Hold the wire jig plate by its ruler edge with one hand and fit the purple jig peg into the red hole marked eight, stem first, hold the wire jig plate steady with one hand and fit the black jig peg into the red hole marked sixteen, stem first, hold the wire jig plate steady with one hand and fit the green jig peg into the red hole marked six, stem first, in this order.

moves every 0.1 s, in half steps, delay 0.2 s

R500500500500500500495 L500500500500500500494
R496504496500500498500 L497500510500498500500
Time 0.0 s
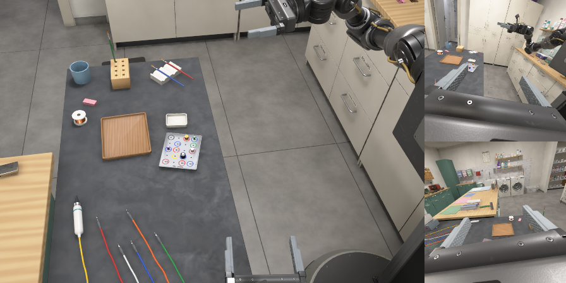C548 R519653490403507476475490596110e625688535 L523681344498507600600498502110e587684258

R487508493500500496485 L490502529498494500482
R475516486501500492500 L482506555496490498500
R462528479503502486486 L474510580494486496485
R452534471503502482500 L467510599492482499500
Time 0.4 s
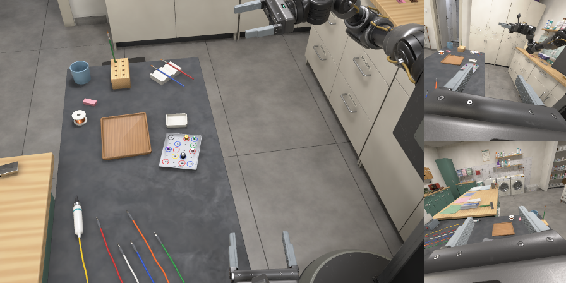C548 R518654489403509476475491596095e624687535 L522681348496508600600498505090e587685259

R445538464503500480486 L464512605492480499483
R443542462502500478500 L462512607492478497500
R443544462502502478485 L462512607492478497481
R445542464502502478500 L464512607492476499500
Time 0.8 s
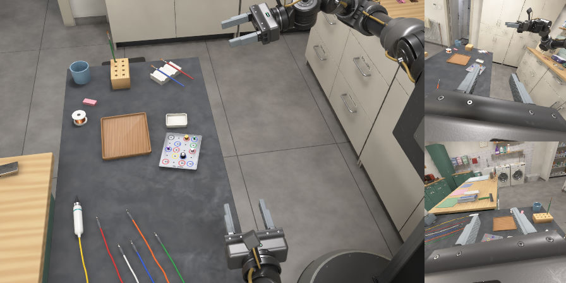C548 R507661482405522477475492596068e615675539 L516683368484513598599497516060e581690269

R446540468502502478485 L464512607490476499481
R448540468502502476500e422326472 L464512607490476497500
R449540466502502476494 L464512605490476497492
R447540462502500478500 L464512607492478497500e469506599
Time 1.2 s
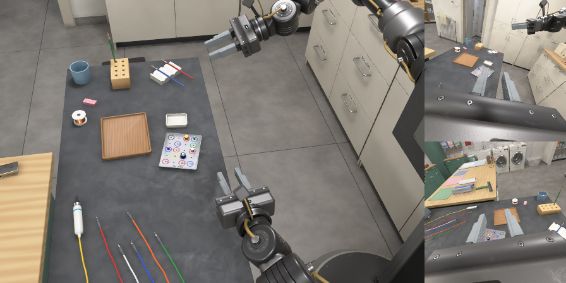C548 R496670476409537479476495597039e602645541 L508685390469520593595497532027e574693284

R443540462503500480494 L464512607492480499494
R441542460503500482500 L464512609492482499500
R441542460503500482494 L464512605492482499494
R441542458501500480500 L466512607494482498500
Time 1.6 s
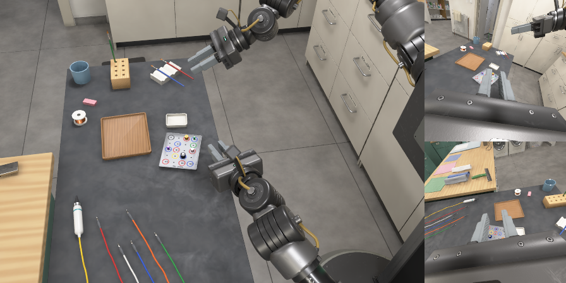C548 R485678469416551481476497597027e583619530 L501688412457526587589497545016e567693304

R443542458501500480495 L466510607494480498497
R449538464501500482500 L465510603492480499500
R456532469503502484500 L469510597492482499495
R466526476501502488500 L474508582494484498500
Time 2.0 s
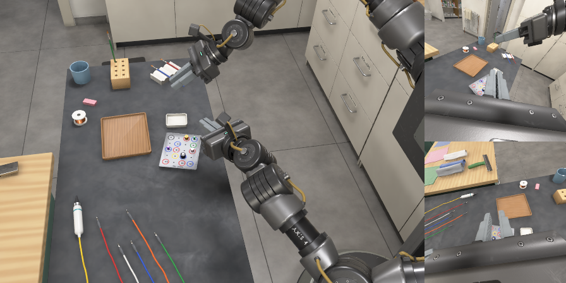C548 R472687461423561482476499597016e566611514 L494690434447530580583498556002e563690325

R479516482501500492500 L482506555494488498500
R489508489 L490504531
R496500494500500498500 L497500512498496500500
R500500498
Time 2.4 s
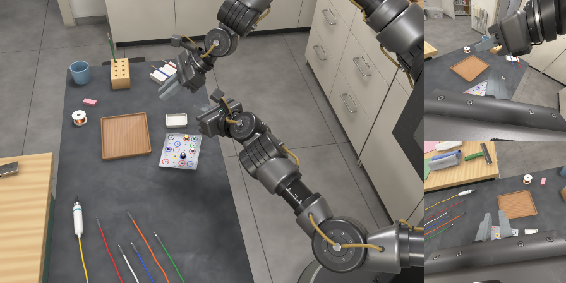C548 R466692457428568483476500597016e557610503 L489692449441534573577500563000e563683344

hold
hold
L500502498e504508502
R500506500e500510502 L500508498e504514502
R500518500e500522502 L500518500e502522502
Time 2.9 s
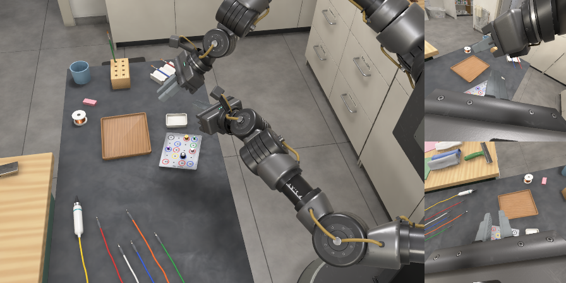C548 R466692456429568483477500597016e556610502 L489692450440534572577500564000e563682346

R500532500e500534502 L500530500e500532500
R500544500e500542500 L500542500e500540500
R500552500e498548500 L498552498e502548498
R500554500e496550498 L500554498e502550500
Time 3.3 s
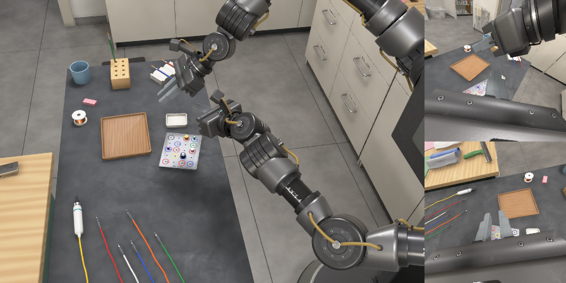C548 R466696456429568483477500597016e556614503 L489696450440534572577500564000e564686346

R500548500e498546500 L500548500e502546500
R500540500e500542500 L500540500e500542500
R502542500e500544500 L500542500e500544500
R502544498e500544500 L502544500e500546498
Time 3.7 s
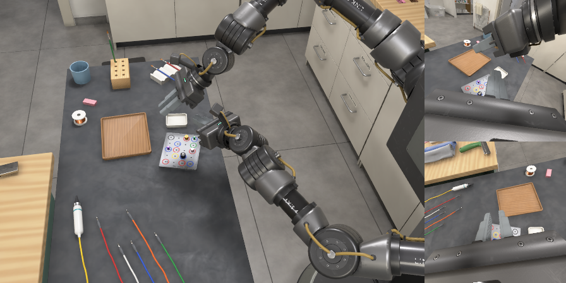C548 R465706456429568483477500597016e555624503 L489706449440534572577500564000e564696346

R500546498e500546500 L500546500e500546498
R500544500e500546500 L500546498e500546498
R500542500e500544500 L500544500e500544500
R500540500e500542500 L502540500e500542500
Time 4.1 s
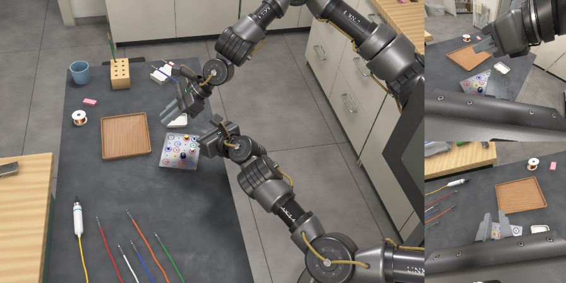C548 R466716456429568483477500597016e555633503 L489715450440534572577500564000e564705346

R500542500e500544500 L502542500e500544500
R500544500e500546500 L500544498e500546498
R500546500e500546500 L500546500e500546500
R500544498e500544500 L500542500e500544500
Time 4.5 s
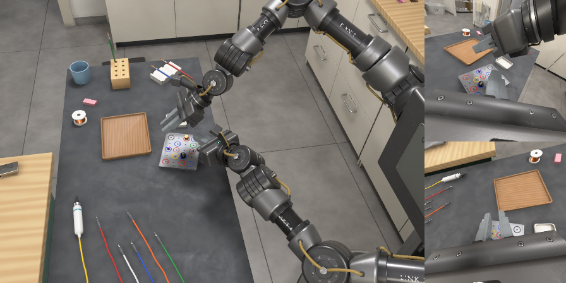C548 R466724456429568483477500597016e555642503 L489724450440534572577500564000e564714346

R502536498e502540500 L500536500e498540500
R502522500e504530502 L500524500e498532500
R500510500e504516502
R500502500 L502500500
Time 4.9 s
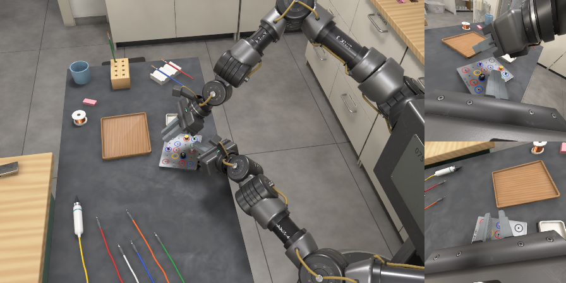C548 R465733456429568483477500597016e555651503 L489733450440535572577500564000e564723346

hold
hold
hold
hold
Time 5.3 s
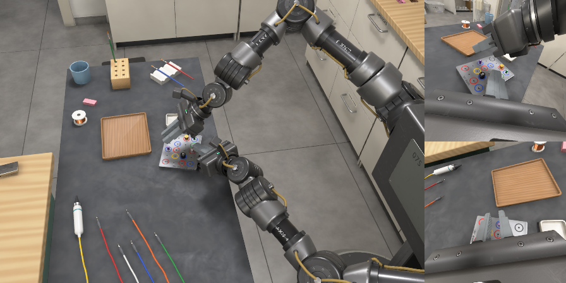C548 R466734456429568483477500597016e556653503 L489734450440534572577500564000e564725346

L500508500
L500522502
L500534504
L500538504
L500538502
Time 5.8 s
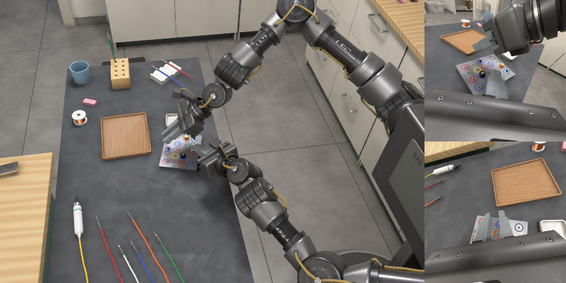C548 R466734456429568483477500597016e556653503 L489736450440534572577500564000e564726346

L500538500
L500530500
L500516500
L500510498500502500500
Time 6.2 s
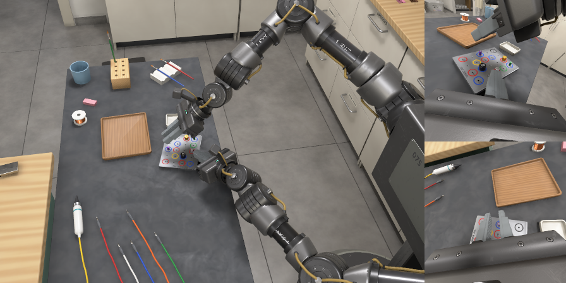C548 R465735456429568483477500597016e556653503 L489743450440535572577500564000e566729347

hold
hold
R500514500
R500528502502498500500 L500512498
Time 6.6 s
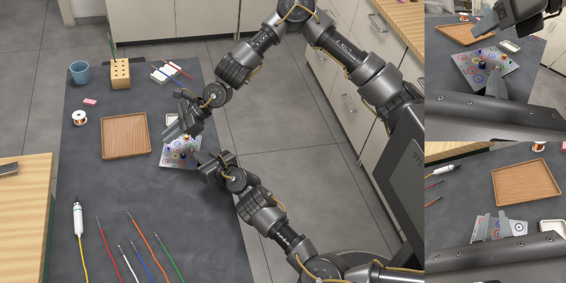C548 R466734456429568483477500597016e556653503 L489745450440533573577500563000e566730347

R500534502
R498532502 L498514498
R500528502 L498514498
R500524500
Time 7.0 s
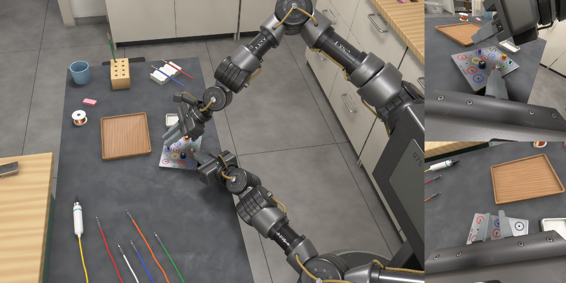C548 R466738457429568483476499597016e555655503 L489745450440533573577500563000e566730347

R498520500
R498518500
R498512502
hold
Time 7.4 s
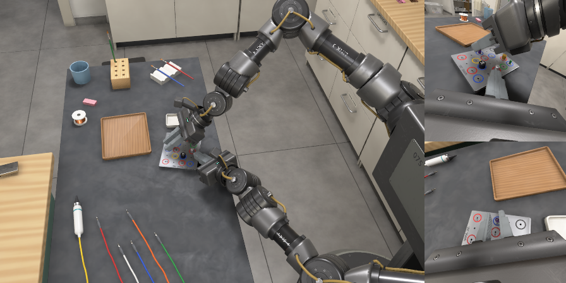C548 R466743457429568483476499597016e553658502 L489745450440532573577500563000e566730347

hold
R498500500500500498484
hold
hold
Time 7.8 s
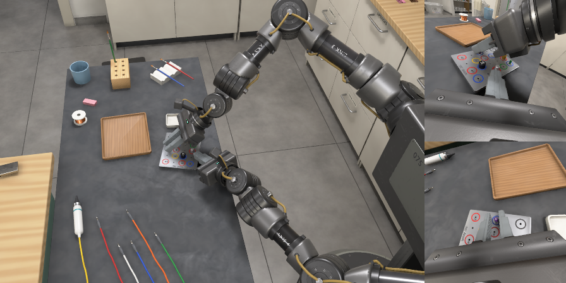C548 R466745457429568483476499597016e553659502 L489745450440532573577500563000e566730347

R500502500
hold
hold
hold
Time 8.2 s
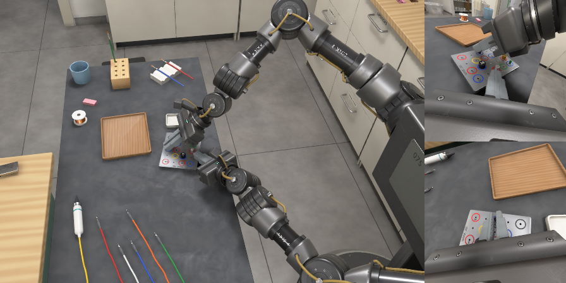C548 R466744457429568483476499597007e553659502 L489745451440532573577500563000e566730347

hold
R498496498
R498490498
R498480500
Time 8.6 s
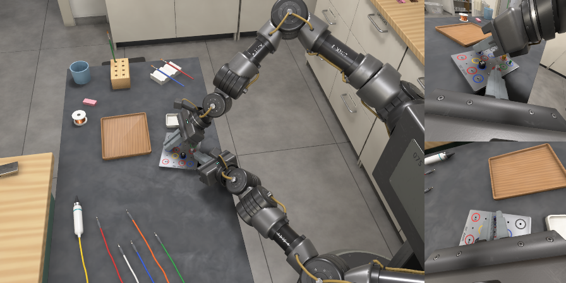C548 R466745457429568483476499597007e553659502 L489745451440532573577500563000e566730347

R500476500
R506476500
R514478499
R526490498
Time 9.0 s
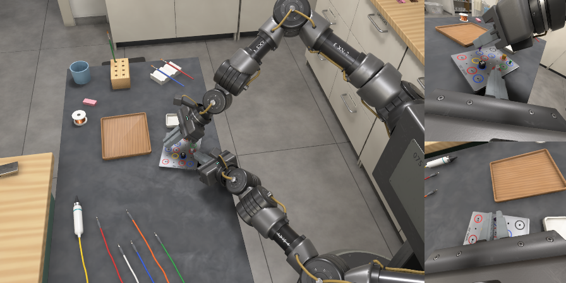C548 R466740457429569483476500597007e554657502 L489745450440532573577500563000e566730347

R534506498
R524520500
R510524501
R500518500
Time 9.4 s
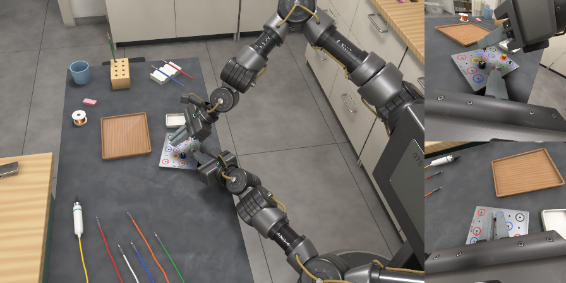C548 R472739456429569483476499597007e557654504 L489745450440532573577500563000e566730347

hold
R498502500
hold
hold
hold
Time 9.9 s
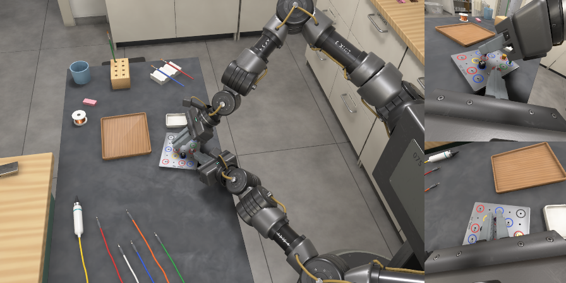C548 R473742456429569483476499597007e556656505 L489745450440532573577500563000e566730347

hold
R496502500
hold
hold
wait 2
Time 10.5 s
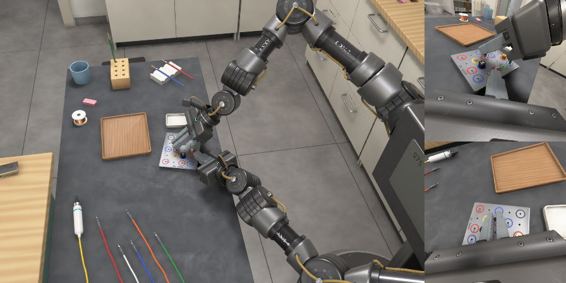C548 R472742456429569483476500597007e556656505 L489745451440532573577500563000e566730347

R498506500
R498508500
R498510500
R498512500
R500514500
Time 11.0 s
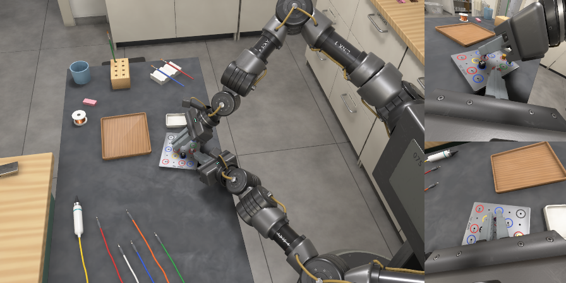C548 R472743456429569483476500597007e556656505 L489745451440532573577500563000e566730347

R500514500
hold
hold
R500504500500498500510
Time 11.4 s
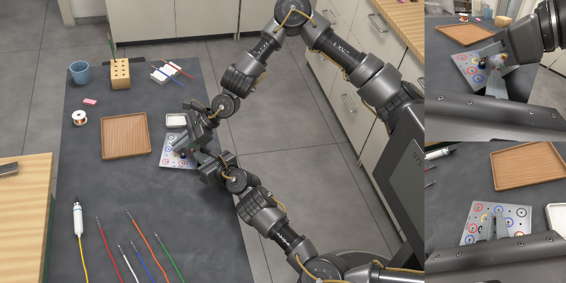C548 R472745456429568483476499597007e555658505 L489745451440532573577500563000e566730347

R500500500500498500508
R502482498
R503466492500498498504
R514470477500486500500
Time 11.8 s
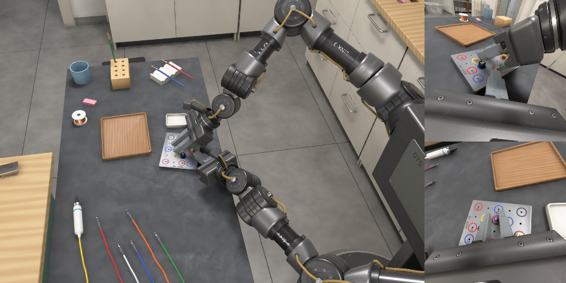C548 R472744456429568482475499597015e556658505 L489745451440532573577500563000e566730347

R524486466500474500508e516502521
R524504468500474500500
R516510477500482500500
R509510487 L498516498
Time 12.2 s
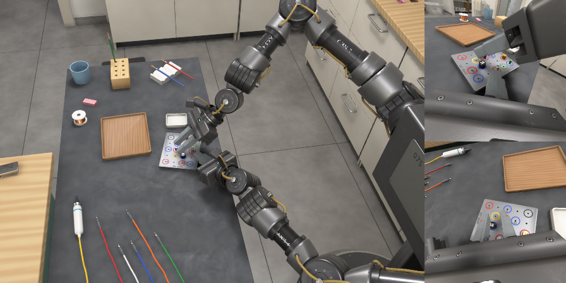C548 R475739452431568476467499594023e558655507 L489745450440532573577500563000e566730347

R504504496500496498500
R498502500 L498514498
hold
hold
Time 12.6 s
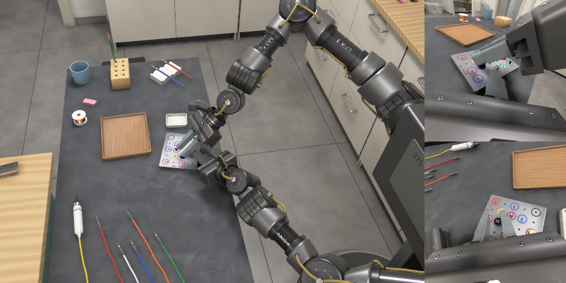C548 R478740449433568470459499591023e559656508 L489745451440532573577500563000e566730347

L498516496
R500502500
R500512500 L498514496
R498522500
R498524500 L498516498
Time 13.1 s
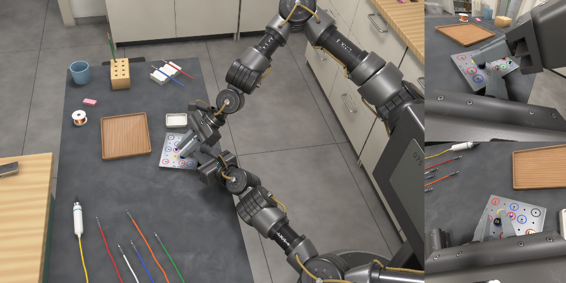C548 R478740449434568470459500591023e559656508 L489745451440532573577500563000e566730347

R498518500
hold
R498504500
hold
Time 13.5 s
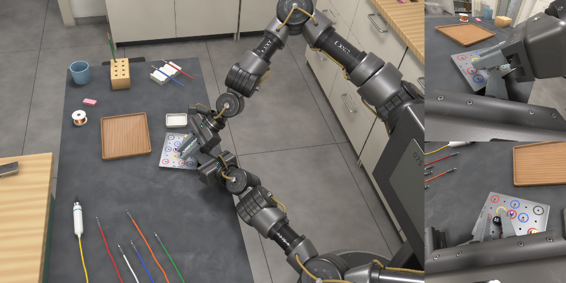C548 R478744449434569470459500591023e557659508 L489745451440532573577500563000e566730347

R498502500498500500477
hold
hold
hold
hold
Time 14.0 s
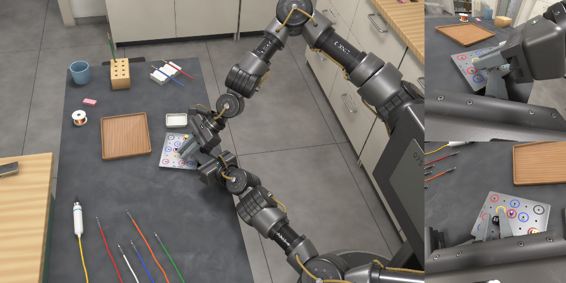C548 R478745449433568470459500591015e557659508 L489745451440532573577500563000e566730347

hold
R498496498
R498488498
R498480498
R498476498
R494478498500498500500 L498514498
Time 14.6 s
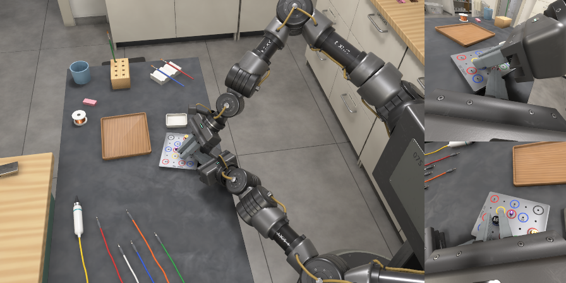C548 R478744449433568470459500591015e558658508 L489745451440532573577500563000e566730347

R486480497500494500500
R473488492500482500500 L498516498
R465494487500472500500
R459500483500466500500
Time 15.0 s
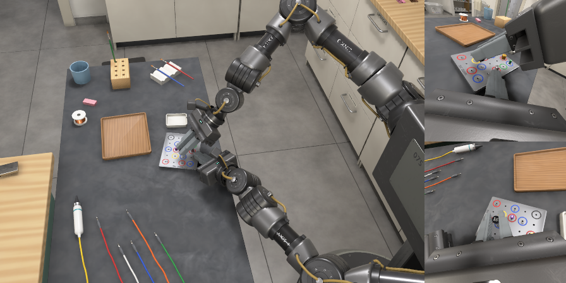C548 R477739448434568468457500590015e559656508 L489745451440532573577500563000e566730347

R459502483500466500500 L498514496
R465506485500470500500
R473508488500476500500
R481518493 L498516498
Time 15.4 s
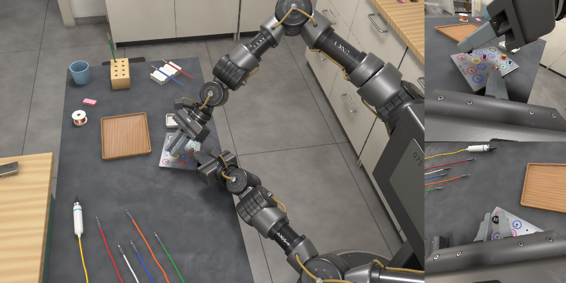C548 R469738445442568455439500579015e555658505 L489745451440532573577500563000e566730347

R488526497500496500500
R494522500 L498514498
hold
hold
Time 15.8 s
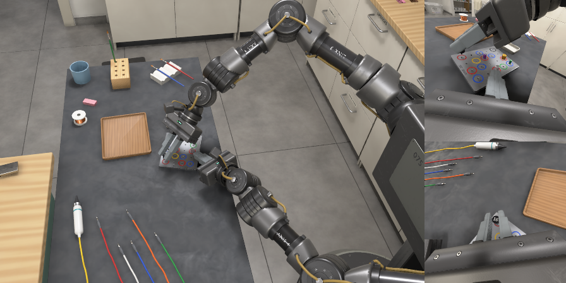C548 R465741443448568449430500572015e552661502 L489745451440532573577500563000e566730347

hold
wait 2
R498502500
R498506500
R498510500
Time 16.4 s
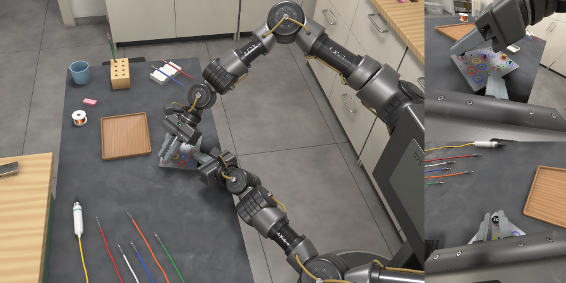C548 R465742443448568449430500572015e551662502 L489745451440532573577500563000e566730347

R498512500
R498512500
R498514500
R498512500
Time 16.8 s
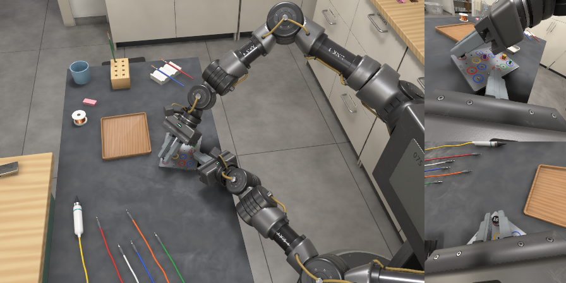C548 R465743443448568449430500572015e551663502 L489745451440532573577500563000e566730347

hold
hold
R498504500500500500510
R500500500500500500508
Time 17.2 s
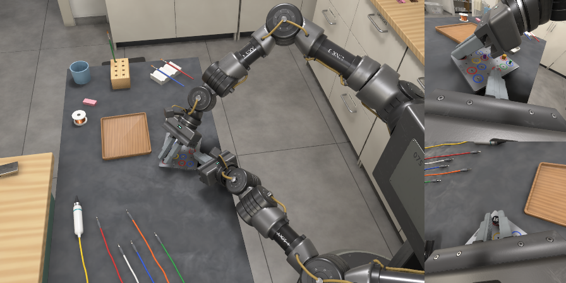C548 R465745443447568449430500572015e551664501 L489745451440532573577500563000e566730347

R500484502 L498516498
R505468508500502500496
R522472524498510502500
R540484547494520506496 L498514498
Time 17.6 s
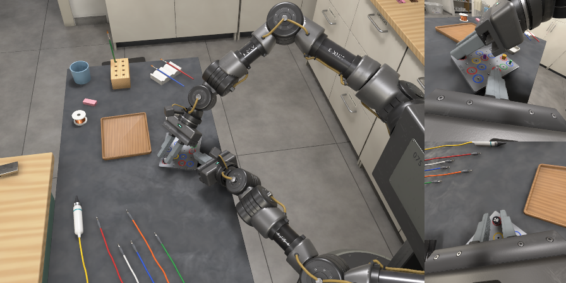C548 R465744443447568449430500572023e551663502 L489745451440532573577500563000e566730347

R555496568493528509500e568510583
R562500578493532511500
R562500574493532511500
R557502568493530509497
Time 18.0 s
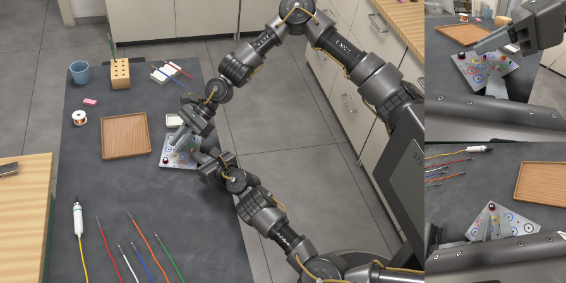C548 R473739452439564454440499580017e561661512 L489745451440532573577500563000e566730347

R542506549494520506500
R524510530496512504500
R509510513
R502506504 L498516496
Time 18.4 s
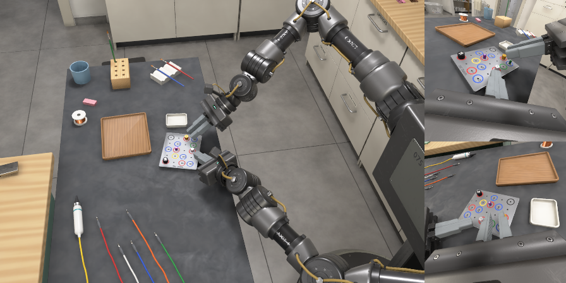C548 R485739466426557465457500590014e575667527 L489745451440532573577500563000e566730347

hold
hold
R498512500
R498522500
R498524502
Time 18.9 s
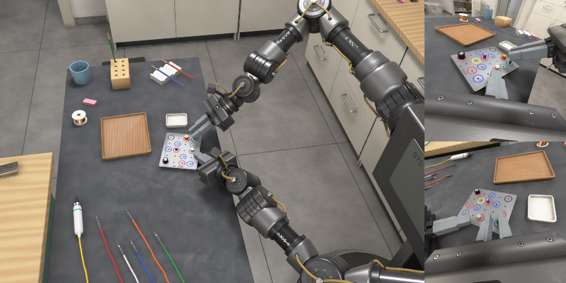C548 R486740467425557466459500591014e577669528 L489745451440532573577500563000e566730347

R498518500
R498512500
hold
hold
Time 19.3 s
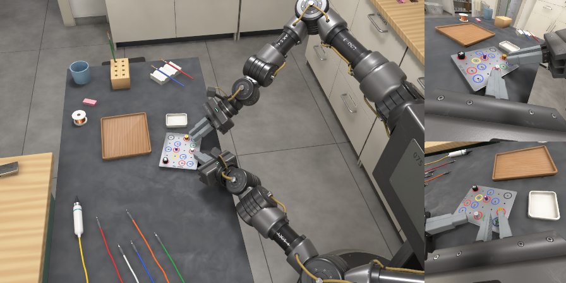C548 R486744467425557466459500591014e576670528 L489745451440532573577500563000e566730347

R500500500500500500486
hold
hold
hold
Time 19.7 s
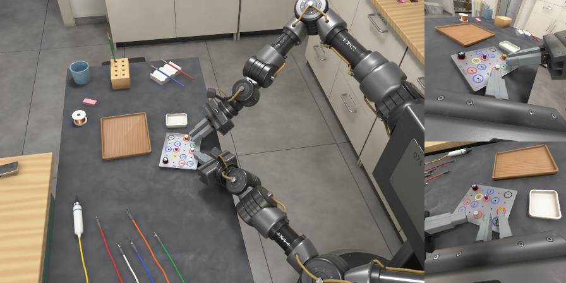C548 R486744467425557466459500591014e576670528 L489745451440532573577500563000e566730347

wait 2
R498498500
R498490500
R498482500
R498476498
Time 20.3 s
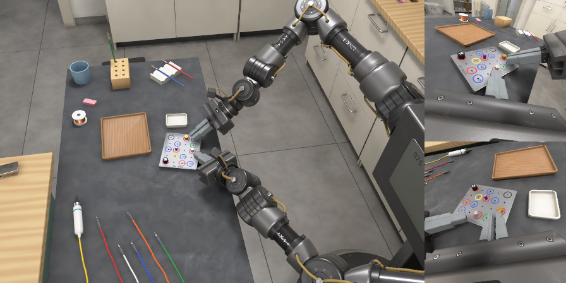C548 R486744467425557466459500591005e576670528 L489745451440532573577500563000e566730347

R495476490502498498500
R490476479502492498500
R483486455500482500500
R475494434500472500500
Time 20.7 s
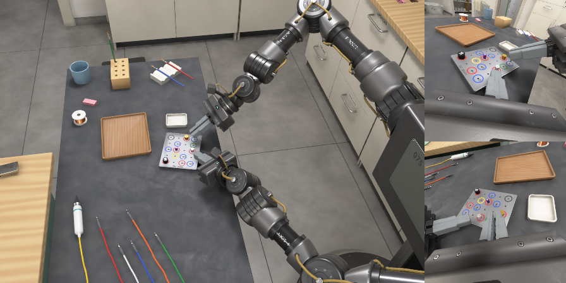C548 R486740466425557466458500591005e577668528 L489745451440532573577500563000e566730347

R472500420500468500500
R470500418500466500500
R477506429498470500500
R482510445498474500500
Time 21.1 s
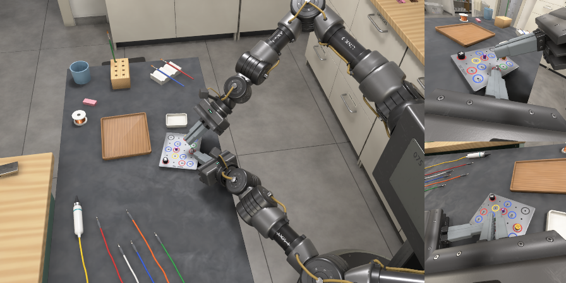C548 R482737456431558456446500584005e569664521 L489745451440532573577500563000e566730347

R490520469
R493526486
R496520496500500500500
hold
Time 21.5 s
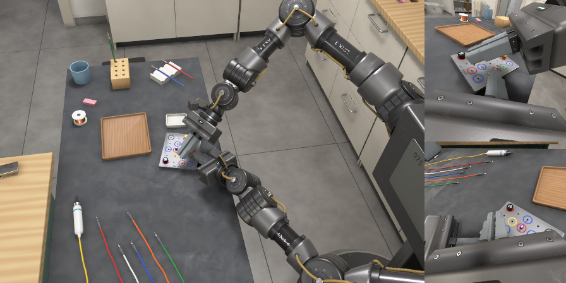C548 R478739443441557443431500572005e561664514 L489745451440532573577500563000e566730347

hold
hold
R500504502
R500506502
R498508502
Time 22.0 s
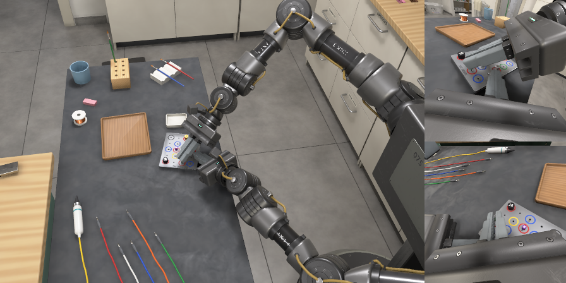C548 R478742442441557443430500572005e559665513 L489745451440532573577500563000e566730347

R498510500
R498514500
R498516500e493498492
R500512500e493496490
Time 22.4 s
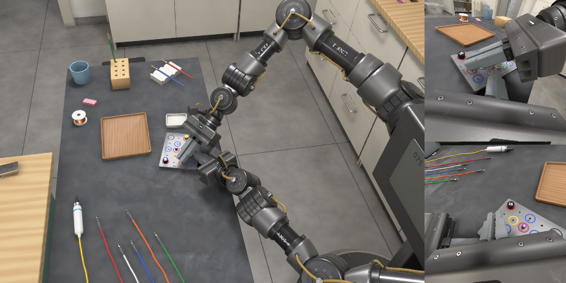C548 R478743442441557443430500572005e559666513 L489745451440532573577500563000e566730347

Re498498496
R500504500
hold
hold
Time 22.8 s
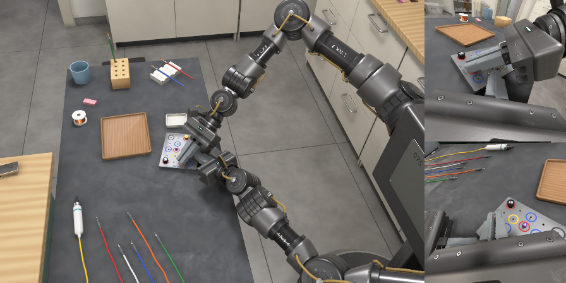C548 R478744442441557443430500572005e558666512 L489745451440532573577500563000e566730347

R498504500500498498510
R498500500500498498508 L500512498
R498488500500500500500 L502502494
R498472502 L505488490496498496510
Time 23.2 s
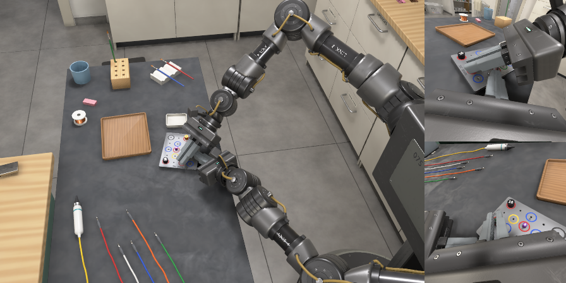C548 R478744442441557443430500572007e558666512 L489745451440532573577500563000e566730347

R502458506 L511476481498498498508
R507448514500500500515 L518468477500500500522
R514444527 L525464464
R519446543500500500527 L533460455500500500532
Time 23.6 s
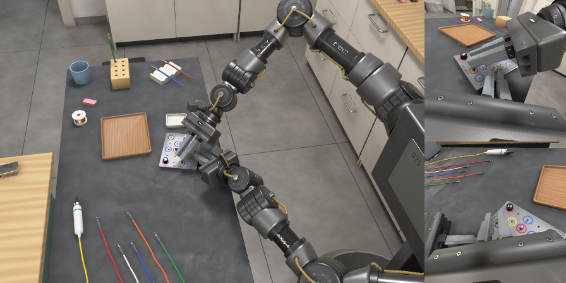C548 R478739443441557443430500572013e560663513 L491742448440534572577500564006e565730345

R526446556 L538454445e498516444
R529442562500500500514 L542452443500500500519e500514446
R526444560 L540454445e500510450
R524450552500500498504 L534458449500502500507
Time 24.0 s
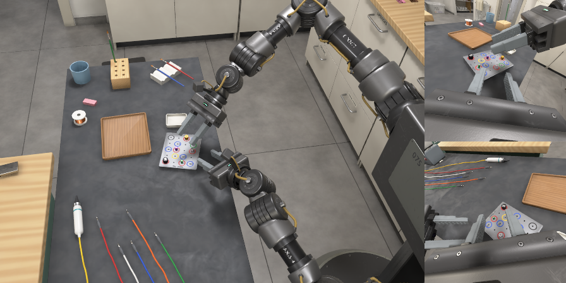C548 R481729451441557443430500572043e570659520 L497735440440534572577500564040e564732334

R517464539 L525470462
R510476525 L516478473
R505490512 L509490487
hold
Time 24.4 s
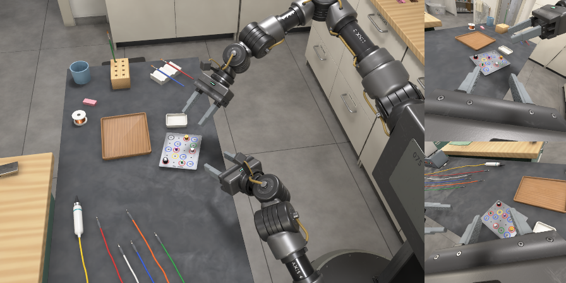C548 R487718462441557442430501572060e582658527 L504726429440534573577500564061e564734325

hold
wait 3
R502498500
R502496500
hold
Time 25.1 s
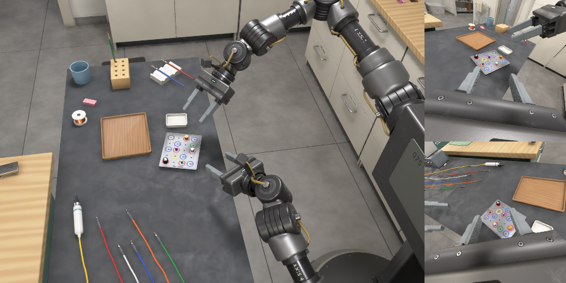C548 R487717463442557443430501572060e583657528 L505725428440534573577500563061e564733324

hold
hold
hold
hold
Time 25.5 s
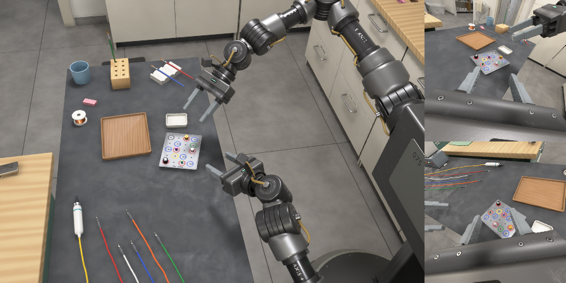C548 R487717463442557443430501572060e584657528 L505725428440534573577500563061e564733324

hold
hold
hold
hold
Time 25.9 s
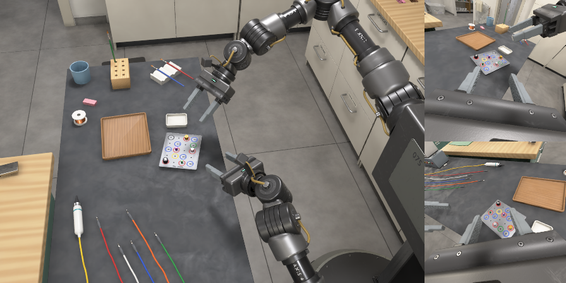C548 R487717463442557443430501572060e584657528 L505725428440534573577500563061e564733324

hold
hold
hold
hold
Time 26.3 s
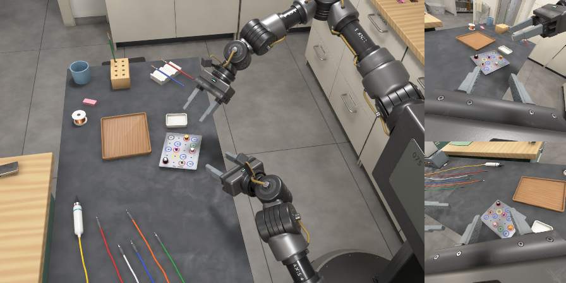C548 R487717463442557443430501572060e584657528 L505725428440534573577500563061e564733324

done
